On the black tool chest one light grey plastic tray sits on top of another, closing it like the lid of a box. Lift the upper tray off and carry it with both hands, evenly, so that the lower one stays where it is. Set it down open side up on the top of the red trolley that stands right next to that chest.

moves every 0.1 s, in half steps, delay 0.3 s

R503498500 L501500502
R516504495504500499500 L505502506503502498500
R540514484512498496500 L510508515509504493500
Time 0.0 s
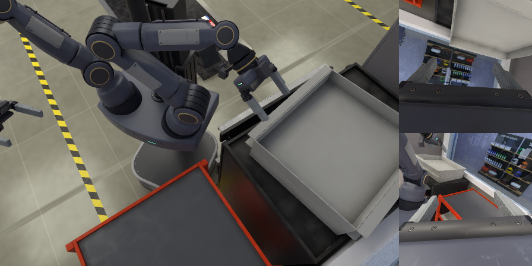C563 R382644327597510477482462409110e349618413 L546653345561556444560513579110e433624383

R565524472521496494500 L517512525517506489500
R581530464526494495500 L520516532521510488500
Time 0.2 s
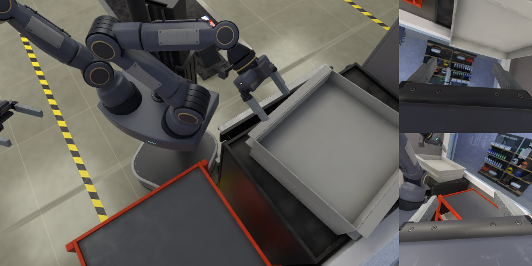C563 R382644327597510477482462409110e349618413 L546653345561556444561513578110e433624383

R591534464531494494500 L523518536525512486500
R598536464532494493500 L524518537526512485500
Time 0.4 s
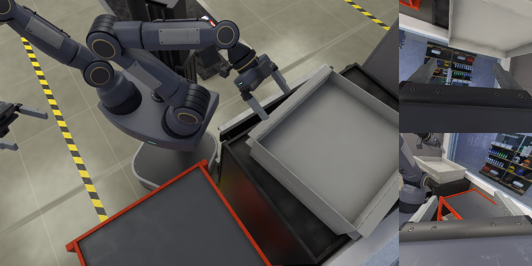C563 R387646325597510478483467407110e348619411 L547654347562557445562507578110e433624383

R600538462533494494500 L524518540528512483500
R601538464535494493500 L525518542529512482500
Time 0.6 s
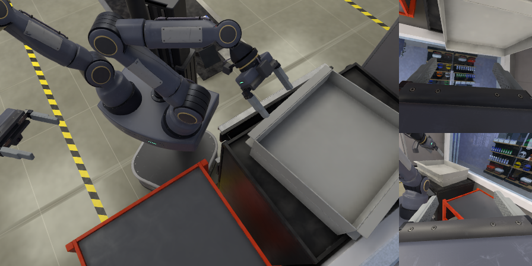C563 R396650321598510482485477404110e347620407 L549656351562558448566498575110e435624385

R604538467536494494500 L526520540530514484500
R603538470536492494500 L526520540530514487500
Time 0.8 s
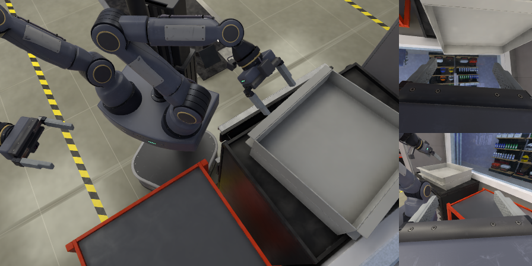C563 R406654317599509486487490401110e345622401 L551658354563560450569487572110e436623387

R606536473538492496500 L528520542532514485500e522488508
R604536477538494496500 L528520542532514485500e520486497
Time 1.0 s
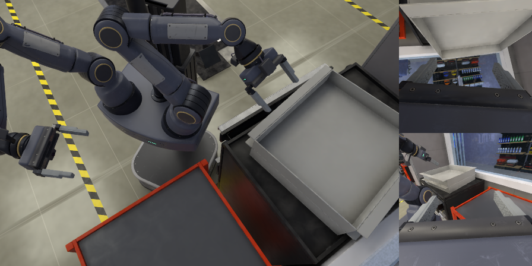C563 R417658313599508489489503401110e345624393 L554660359565561454571475566110e438622390

R604536480539494498500 L529520541532516485500e523486500
R599534484539492498460 L528520539533516487460e525484496
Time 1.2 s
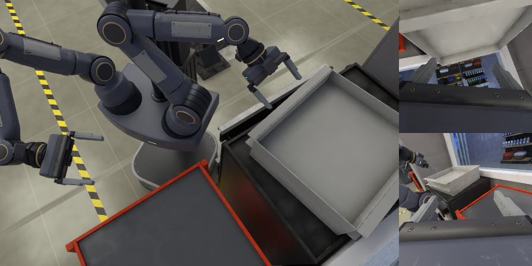C563 R428662310600508494493516402110e346627384 L556662363565562457573465559110e440621392

R601534490539492498460 L529520541533516487460e525484493
R599534494537492499460 L529520541533514487460e529482488
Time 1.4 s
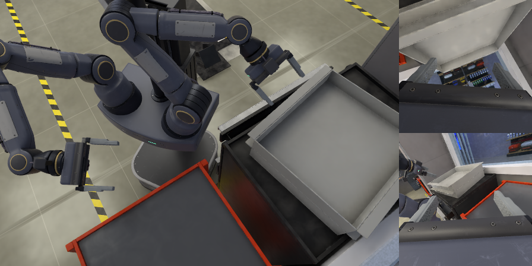C563 R439666308600507497496530405110e349630376 L559664367567564461573454550110e442620392

R597532498538492500460 L531518539531516488460e529484492
R595528502538492500460 L530518538533516490460e531486504
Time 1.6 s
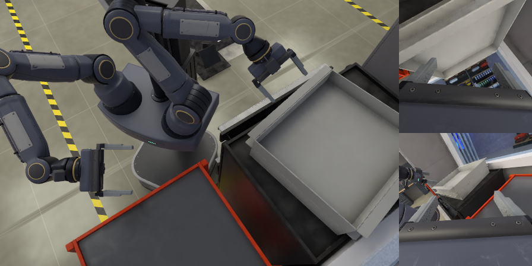C563 R449669306600506502499543410109e353633368 L562666371567565464574445539110e445618392

R590528508537492502460 L528518536533516490469e531488504
R588528512537492502500 L528518536534516491500e533484497
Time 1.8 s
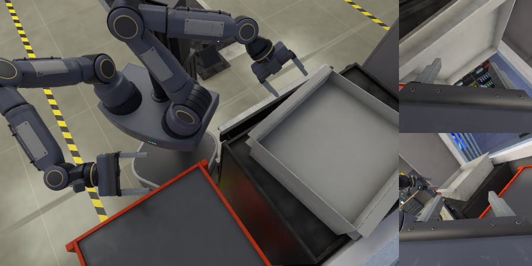C563 R459673305600505506502555417081e358636361 L565669375569566468573438528086e447617391

R592528517538490503500 L531520537534516491500e536486500
R591526523538490503500 L531518537534516491500
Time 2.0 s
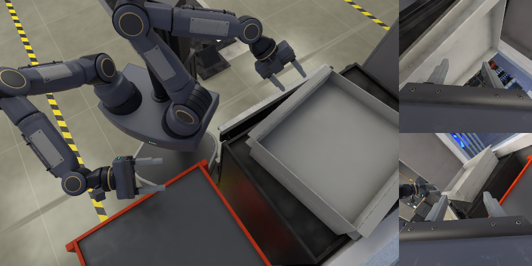C563 R469676305599505510504566425062e364639354 L568671378569567472572432516057e451615392

R588522528536492504500 L530516535532516493500
R587522533538492506500 L531518537533518494500
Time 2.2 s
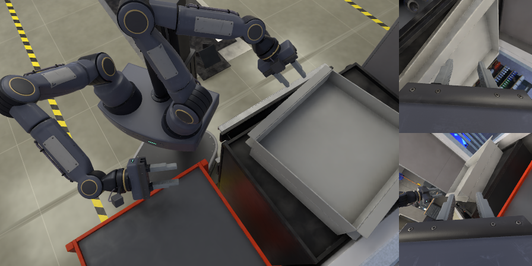C563 R479679307599504514506576436034e370641349 L571673382570568476570429503048e454614392

R584520539538490506500 L533518535533518494500
R584520546538490506500 L534518534533518494500
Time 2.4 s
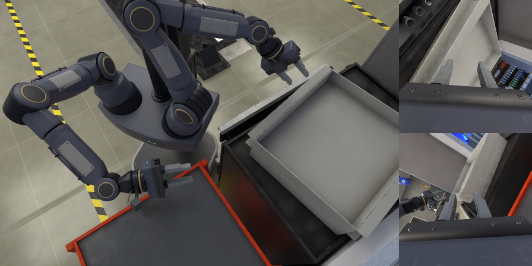C563 R488682309598503518507585447034e377644345 L575675386570568480568427490048e458613393

R581518551536490507500 L535516531532516495500
R578518558535490509500 L535518531533516497500
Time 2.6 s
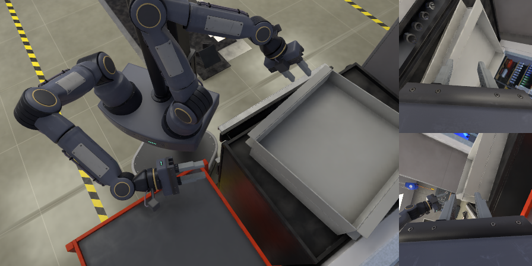C563 R498685312598503522507591460034e384646343 L578677389570569483565428477048e462612394

R571514559531492507500 L531516529530514497500
R562510556525492506500 L527512525526512497500
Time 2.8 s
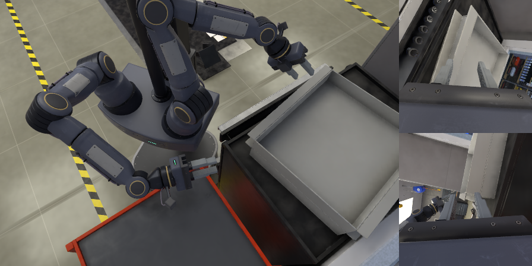C563 R506687317597501526506596472034e391648341 L582678392571569487562430464048e466611396

R551508552522494506500 L523510520519510498500
R539506543517496505500 L520508515514508499500
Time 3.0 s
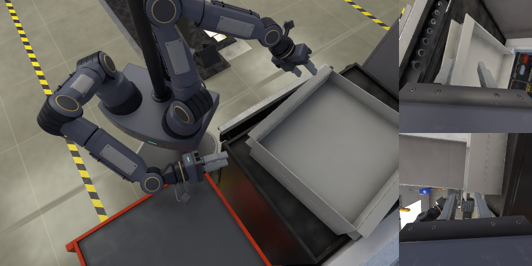C563 R515689323595501530504599485034e398650340 L586681395571570491559435453048e471610396

R523504530 L511504511
R510500515503498500500 L502502506503502500500
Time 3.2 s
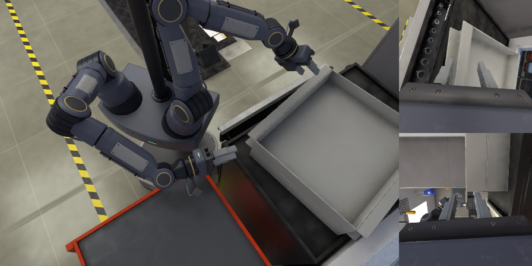C563 R521690329595500533502600494034e403651340 L589682398571570494556439444048e474609396

hold
L498498501
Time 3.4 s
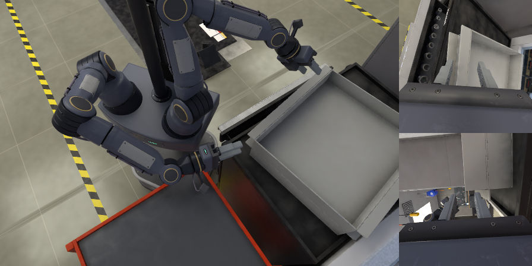C563 R525691333594500534500600500034e406652340 L591683399571570495554441440048e477609397

hold
hold
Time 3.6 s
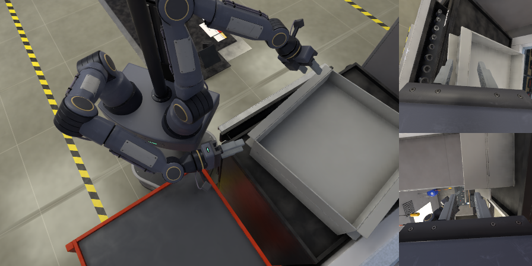C563 R526691334594500534500600500034e408652340 L591683399571570495554441440048e478609397

hold
L497498502
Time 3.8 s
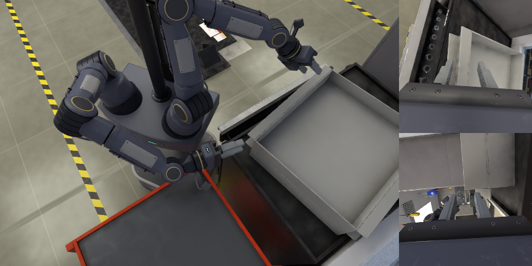C563 R526691334594500534500600500034e408652340 L591683399571570495554441440048e478609397

R497498502 L495498504
hold
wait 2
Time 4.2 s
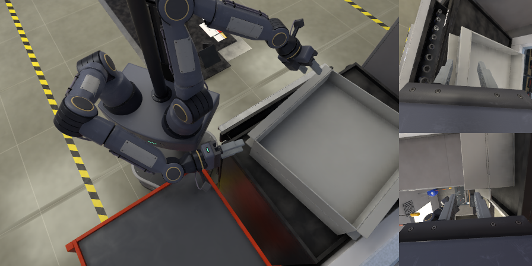C563 R526691334594500534500600500034e408652340 L591683399571570495554441440048e478609397

R512498516 L510516497
R529498531 L524532492
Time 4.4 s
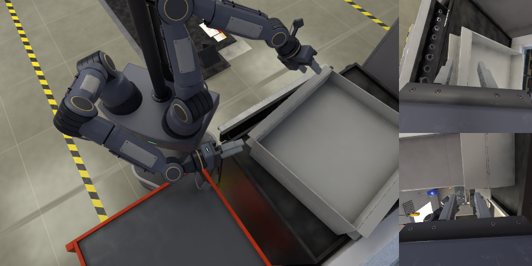C563 R525691334594500534500600500034e407652340 L591683400571570495554441440048e478609397

R542500541 L537544492
R542500541 L540542496
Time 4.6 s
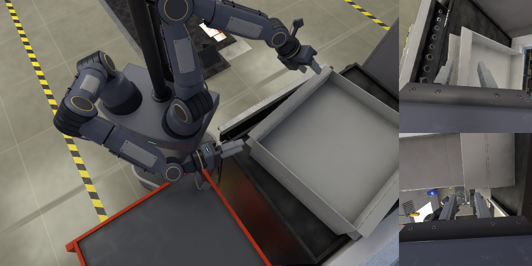C563 R525691334594500534500600500034e407652340 L591683400571570495554441440048e478609397

R537498537 L537538499
R531498534 L533532500
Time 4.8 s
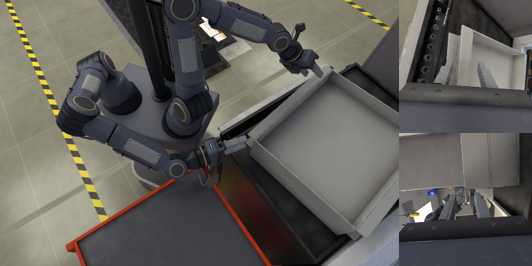C563 R529690338594500534500600500034e409652340 L594687398571570495554441440048e482609398

R527498527 L527526499
R521500524500500500466 L522520498502500499460
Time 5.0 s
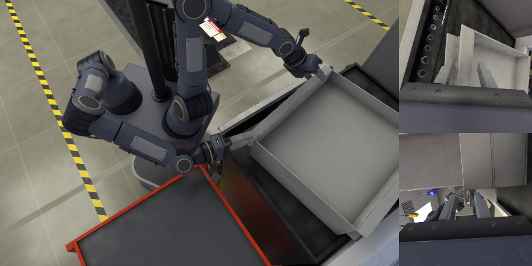C563 R534691342594500534500600500034e412653341 L599692398571570495554441440048e489609399

R515500516 L516514500500500500460
R510500513 L508510501500500500460
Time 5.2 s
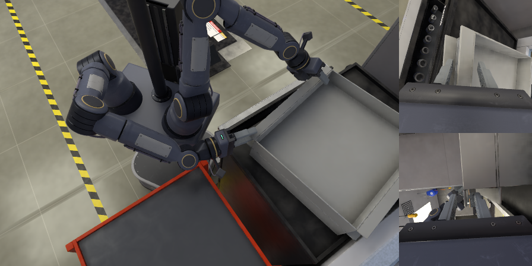C563 R537690345594500534500600500034e415653341 L602696398571570495554441440048e494610399

L504504502
L498500501500500500465
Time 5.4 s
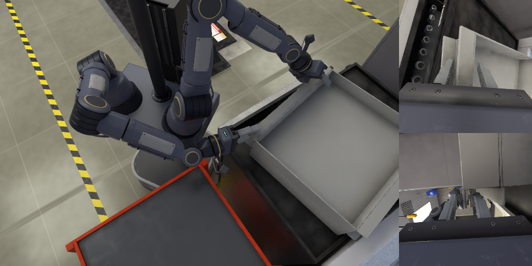C563 R540691347594500534500600500034e417654342 L604698397571570495554441439048e498611400

hold
hold
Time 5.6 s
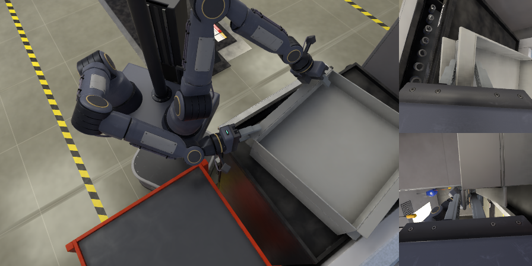C563 R541691348594500534500600500013e418654342 L605699398571570495554441440030e500611400

hold
hold
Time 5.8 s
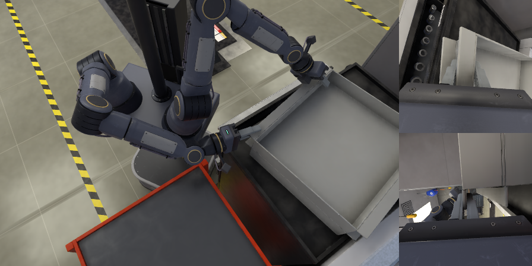C563 R541691348594500534500600500005e418654342 L605699398571571496554442439030e500611400

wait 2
R500500500496500498500 L500502500496500495500
R501502502493500495500 L503502500492500493500
R503500500490500490500 L504502499489500489500
R503498500487500490500 L504498499486500485500
R503492500490500490500 L503492498486500485500
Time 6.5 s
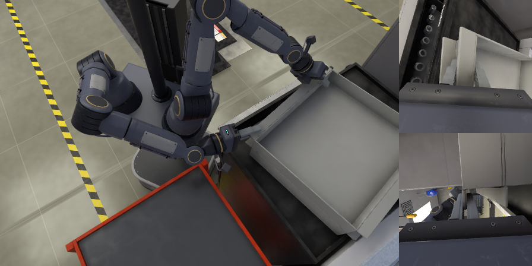C563 R541691348594500534501600500005e418654342 L605699398571571496554442440030e500611400

R503486500 L503486498
R501478502498502497500 L503478498490502490500
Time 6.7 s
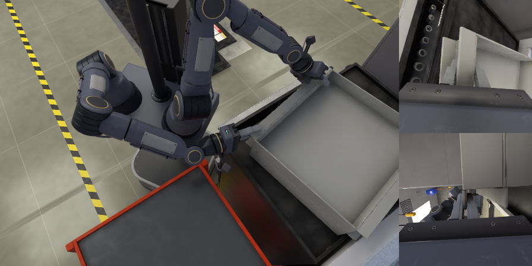C563 R541690348594499534502600497005e418655341 L605699398571570495554441440030e501611400

R500470500500500497500 L500472500492502493500
R498474501 L498476501492500493500
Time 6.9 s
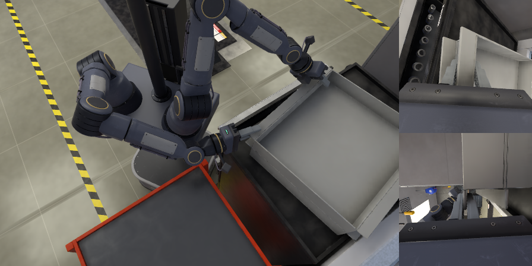C563 R541690348594498534503600495006e418655341 L605699398572569495554440441030e500611401

R498484501
hold
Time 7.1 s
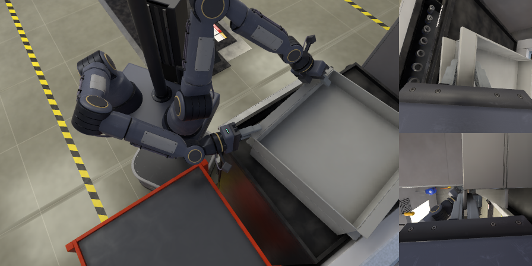C563 R541689348594499534502600497005e417654342 L606697397572570495554440440031e499611401

hold
R489490493500500497500 L489490493499502496500
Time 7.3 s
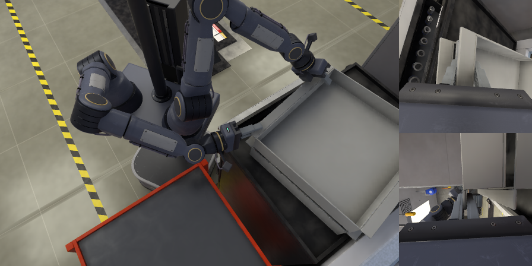C563 R541687348594499534503600496005e417652342 L606695397572569494554439441030e499611400

R477482487 L477482487
R462478481500502497500 L464476480499502496500
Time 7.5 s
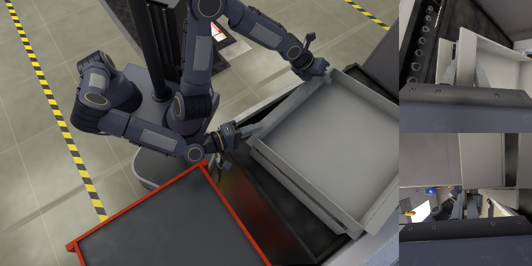C563 R541687348594499534503600496005e417652342 L606695398573569494553438442030e498611402

R450478475500502497500 L453476473500502497500
R437478468502502499500 L442476464500502497500
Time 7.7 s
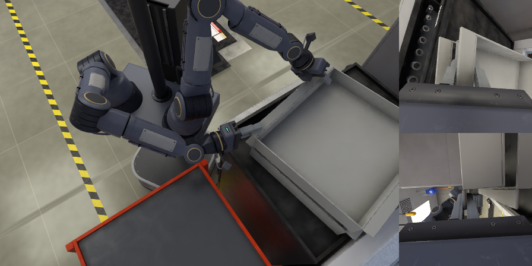C563 R540686347594499534502600497005e417652343 L605695397572569494554439442030e497611401

R426478461500504497500 L430474456499504496500
R413480457499504496500 L419476449499506496500
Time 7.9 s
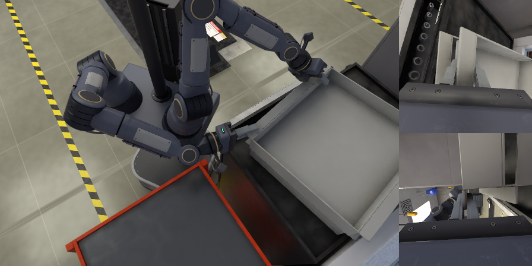C563 R536684345594499534502600498005e414650343 L601692394572569494554440441030e494610398

R403482454499506496500 L412478442
R398482450498508497500 L408480437496506495500
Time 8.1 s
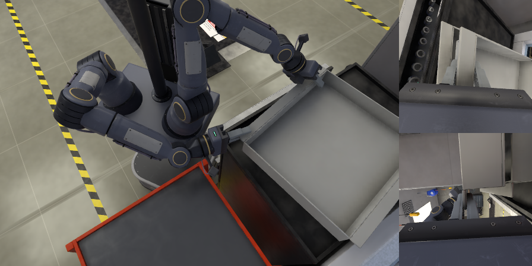C563 R529682341594500533500600499005e409647343 L594690390571570495554441440030e488608394

R395482447496510495500 L405482434496508495500
R395484447496512495500 L403482434496508495500
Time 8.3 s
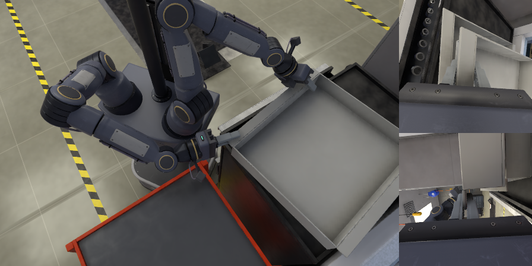C563 R520680337595500532501600500005e402645343 L585689385571570494553441439030e479607390

R395484447498516497500 L404484436496506495500
R397486446498518497500 L404484436493506495500
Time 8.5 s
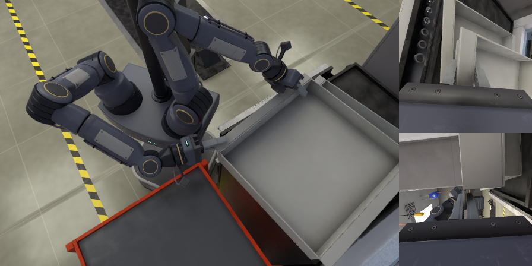C563 R509679331595500530500600500005e394642345 L576687378571570493552441437030e468608386

R397486443496522495500 L403484434493506495500e379572501
R399488442496524495500 L401486435493506495500e382586506
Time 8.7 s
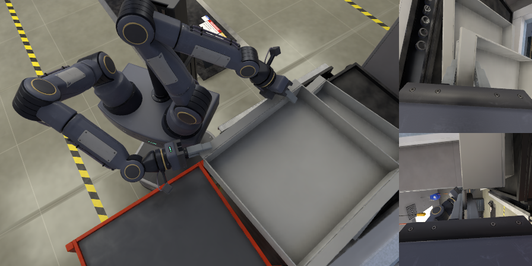C563 R498678326596499527501600500005e386640346 L566686371571570492550442436030e456611382

R397488443496522495500 L401488435495506497500e389596511
R397490443498522497500 L402492437
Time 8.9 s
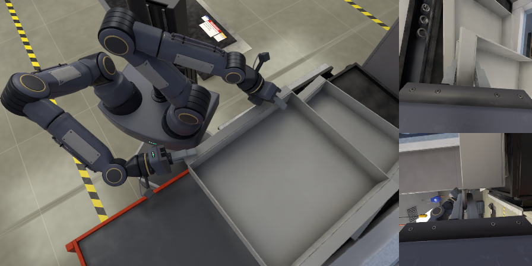C563 R487677321597500523500600500005e378639349 L556684364571570490549442435030e444617379

R399492442495524497500 L404494436493506495500
R399494442495526497500 L404496436493506495500e430606540
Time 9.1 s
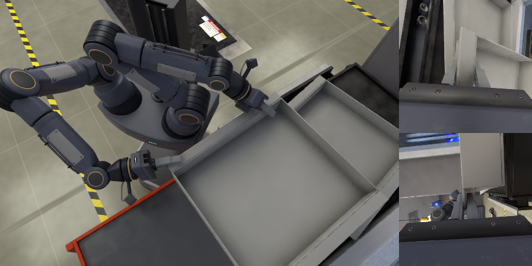C563 R476676315599499517501600500005e372637352 L546683357570570489547442434030e432624379

R398500440496526495500 L401500435e452592565
R400504441496522495500 L405504440495504497500e486560595
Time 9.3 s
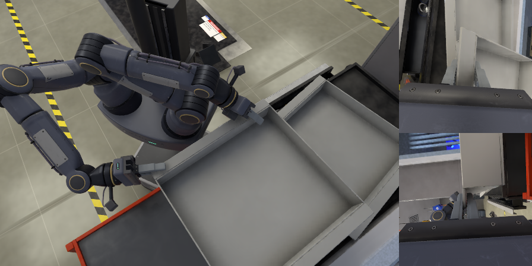C563 R465675309599500512500600501005e366637355 L536683350570570488546442433030e422634379

R399510439496520495500 L404510438493504495500e509534602
R404516438496518495500 L406516441e518514582
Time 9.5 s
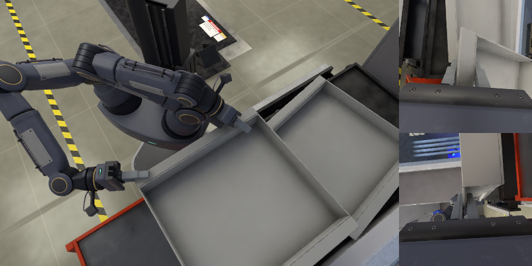C563 R454675303600500505500600500005e361636358 L526683343570570487545442432030e415645382

R402522437496516495500 L403522441e518502559
R409532439 L408532445e518494536
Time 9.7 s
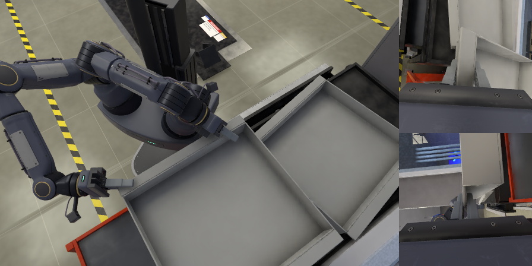C563 R444677297600500500500600500005e357637359 L516684336570570486544442432030e413650390

R417540443496508495500 L415540450e519484521
R425550449496504495500 L423550456e520476510
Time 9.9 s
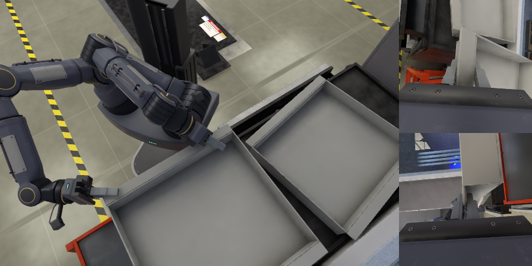C563 R434679291600500496500600500005e354640359 L505687330571569486544441432030e415651398

R437554458 L435556462e518468496
R450562465498502497500 L448560469e513470487
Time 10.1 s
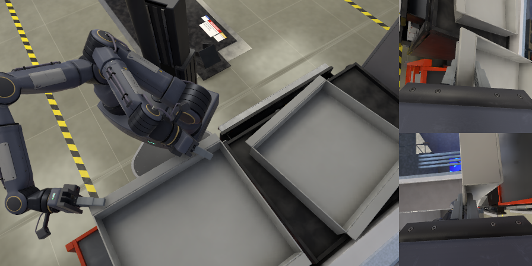C563 R424683286600500495500600500005e352644357 L496691324571569486543441432030e416650401

R461562472 L459562476e508476481
R472560481496500495500 L472560484e506480478
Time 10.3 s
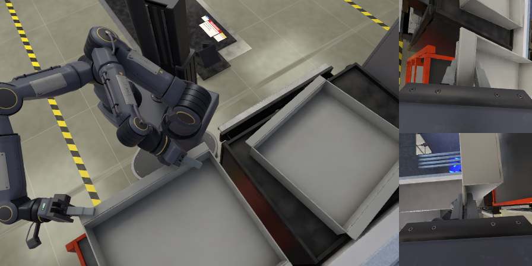C563 R416689281600500496500600500005e351651353 L488697319571569486544441432030e418648401

R480558488 L479556489e504484476
R488552491 L488550494e495498481
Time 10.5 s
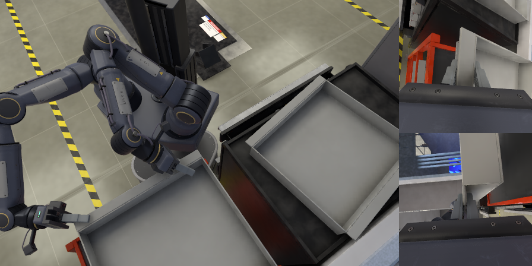C563 R411695277600500496500600500005e350657350 L483703316571569486544441432030e419644398

R493544495 L495544497
R498536497 L498536497
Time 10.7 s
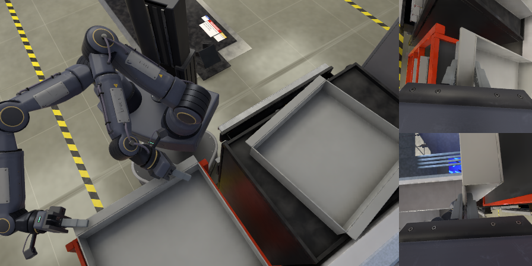C563 R408702276600500496500600499005e350663347 L480710315571569486544441432030e420642394

R499528498 L500528500
R502520499499502496500 L501518502496504501500
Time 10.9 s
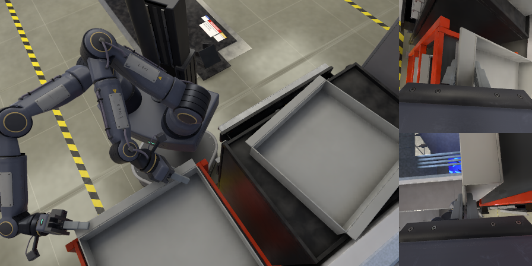C563 R407708275600500496500600500005e350668346 L479716314571569486544441432030e419641391

R502512499500502497500 L501512502
R502504499 L501504502497504502500
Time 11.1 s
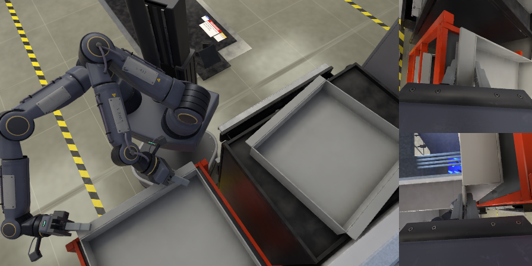C563 R407712275600500496500600500005e350671345 L479720314571569486544441432029e418642389

hold
hold
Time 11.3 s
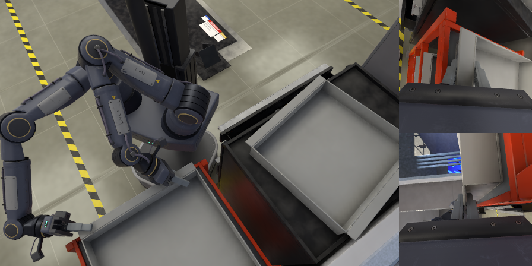C563 R407714275600500496500600500005e350673344 L479722314571569486543441432029e416644388

R502500499500502500529 L503502500497504502518
hold
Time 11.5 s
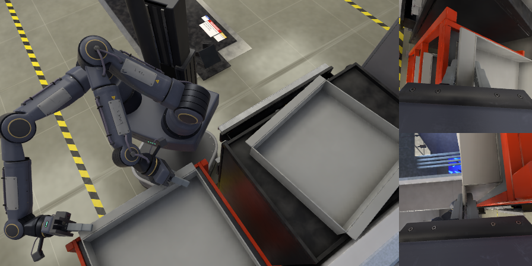C563 R407714275600499496501600500005e350674344 L478722314571569486543441432029e416644388

hold
hold
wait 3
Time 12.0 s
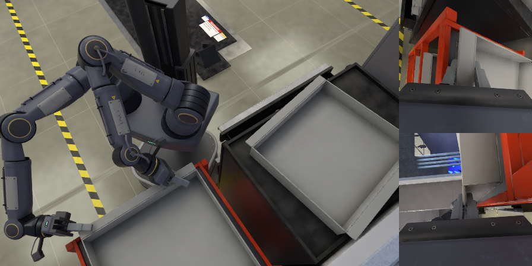C563 R407714275600500496500600500006e350674344 L478722314571569486543441432029e416644388

R504498502
R502498503 L497498502
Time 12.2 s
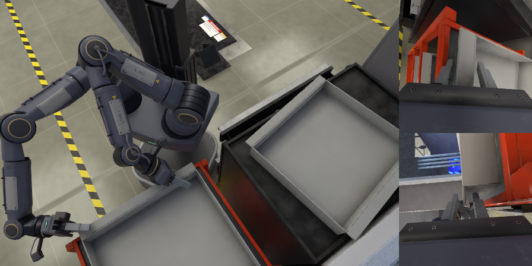C563 R406714274600499495501600500034e350674344 L479722313571569485543441432046e416644388

R491498512 L487488505
R477496523500500500540 L472472509501500502539
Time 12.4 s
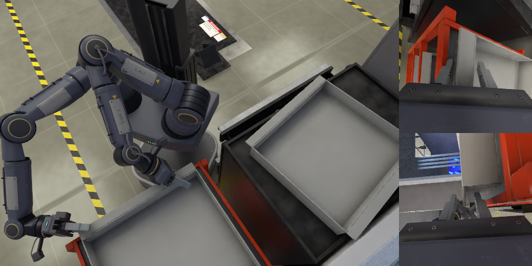C563 R407714274600499495501600500034e350674344 L479722313571569484543440432046e416644388

R464492536500500500540 L457456513
R455488543500500500540 L447446513
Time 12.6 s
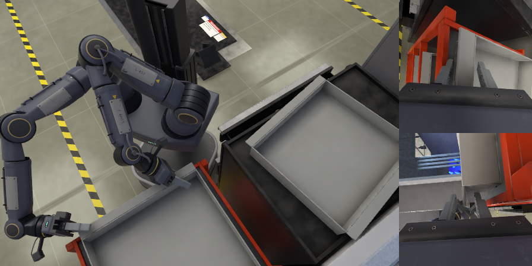C563 R407714275600499495501600500034e350674344 L479722313571569484542440432047e416644388

R451478548500498500540 L450440511e524484537
R450468549500498500539 L455436507e525482529
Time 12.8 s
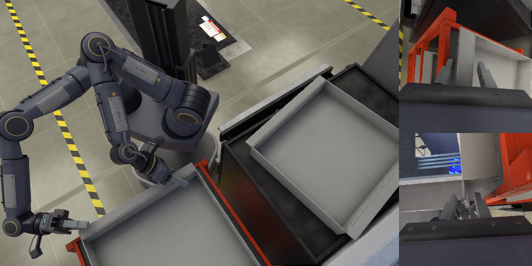C563 R404714277600499495501600500034e348673346 L476719314571569484543441432047e417644391

R458460540 L465436504e520484520
R469458532 L474440500e515486513
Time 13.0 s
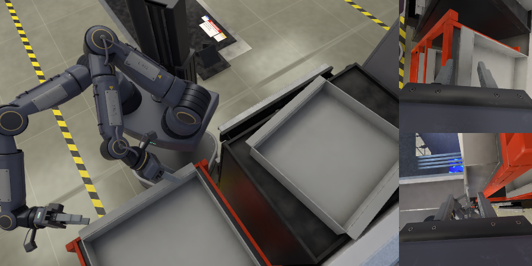C563 R398713282600499495501600500054e344670349 L470713316570569484543441432051e419643396

R482462522 L486448498e512488506
R490470516 L490458497e510490503
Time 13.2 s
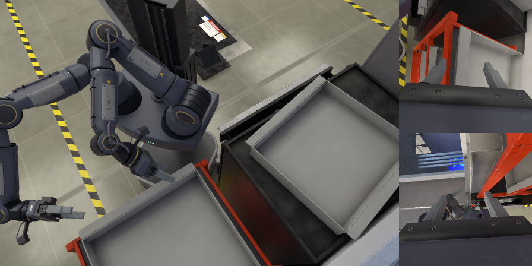C563 R393709287600499495501600500074e341666353 L465707316570569484543441432080e422641399

R495480509 L496476498e504494499
Le499498498
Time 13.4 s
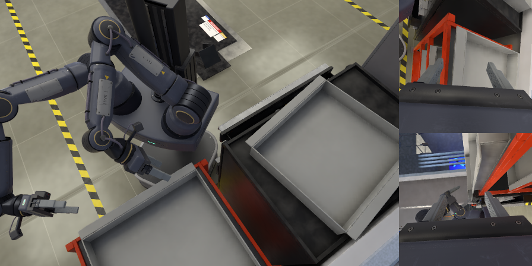C563 R390705290600499495501600500078e339662356 L462701316570569484543441432086e424639401

hold
hold
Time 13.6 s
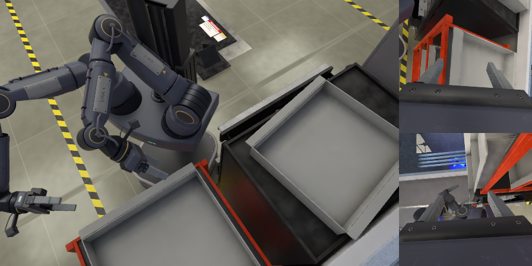C563 R389702291600499496501600500085e339660358 L461697316570570484543441432086e425638401

hold
hold
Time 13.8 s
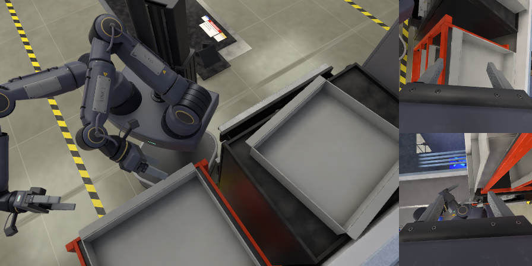C563 R389702291600499496501600500085e338659359 L461696316570569484543441432086e426638401

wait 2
R506498501 L506500501
hold
R506498501
hold
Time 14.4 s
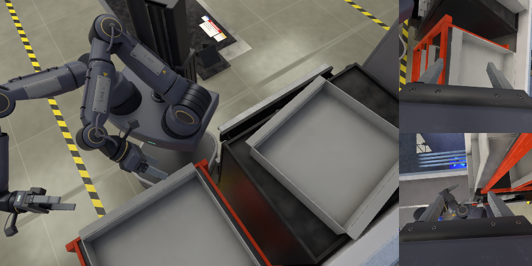C563 R389702291600499496501600500085e338659358 L461697316570569484543441432086e425638401

hold
hold
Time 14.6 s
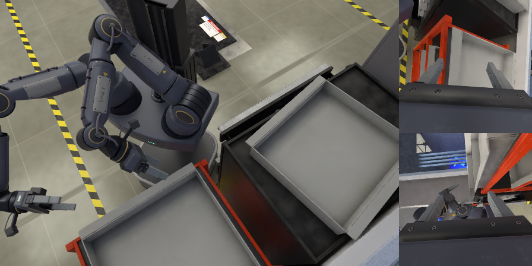C563 R389702291600499496501600500085e339659358 L462697316570569484543441432086e425638401

hold
hold
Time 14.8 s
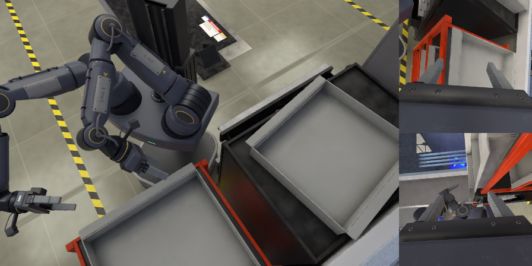C563 R389702291600499496501600500085e339659358 L462697316570569484543441432086e425638401

hold
hold
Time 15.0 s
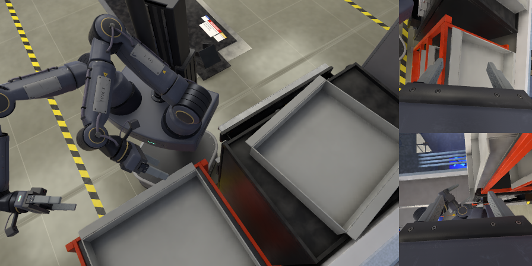C563 R389702291600499496501600500085e339659358 L462697316570569484543441432086e425638401

hold
hold
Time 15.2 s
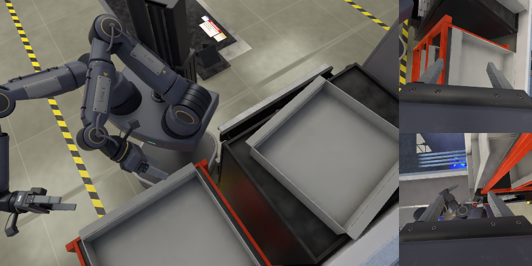C563 R389702291600499496501600500085e339659358 L462697316570569484543441432086e425638401

hold
hold
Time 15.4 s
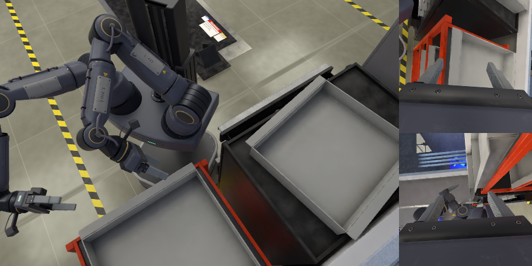C563 R389702291600499496501600500085e339659358 L462697316570569484543441432086e425638401

done
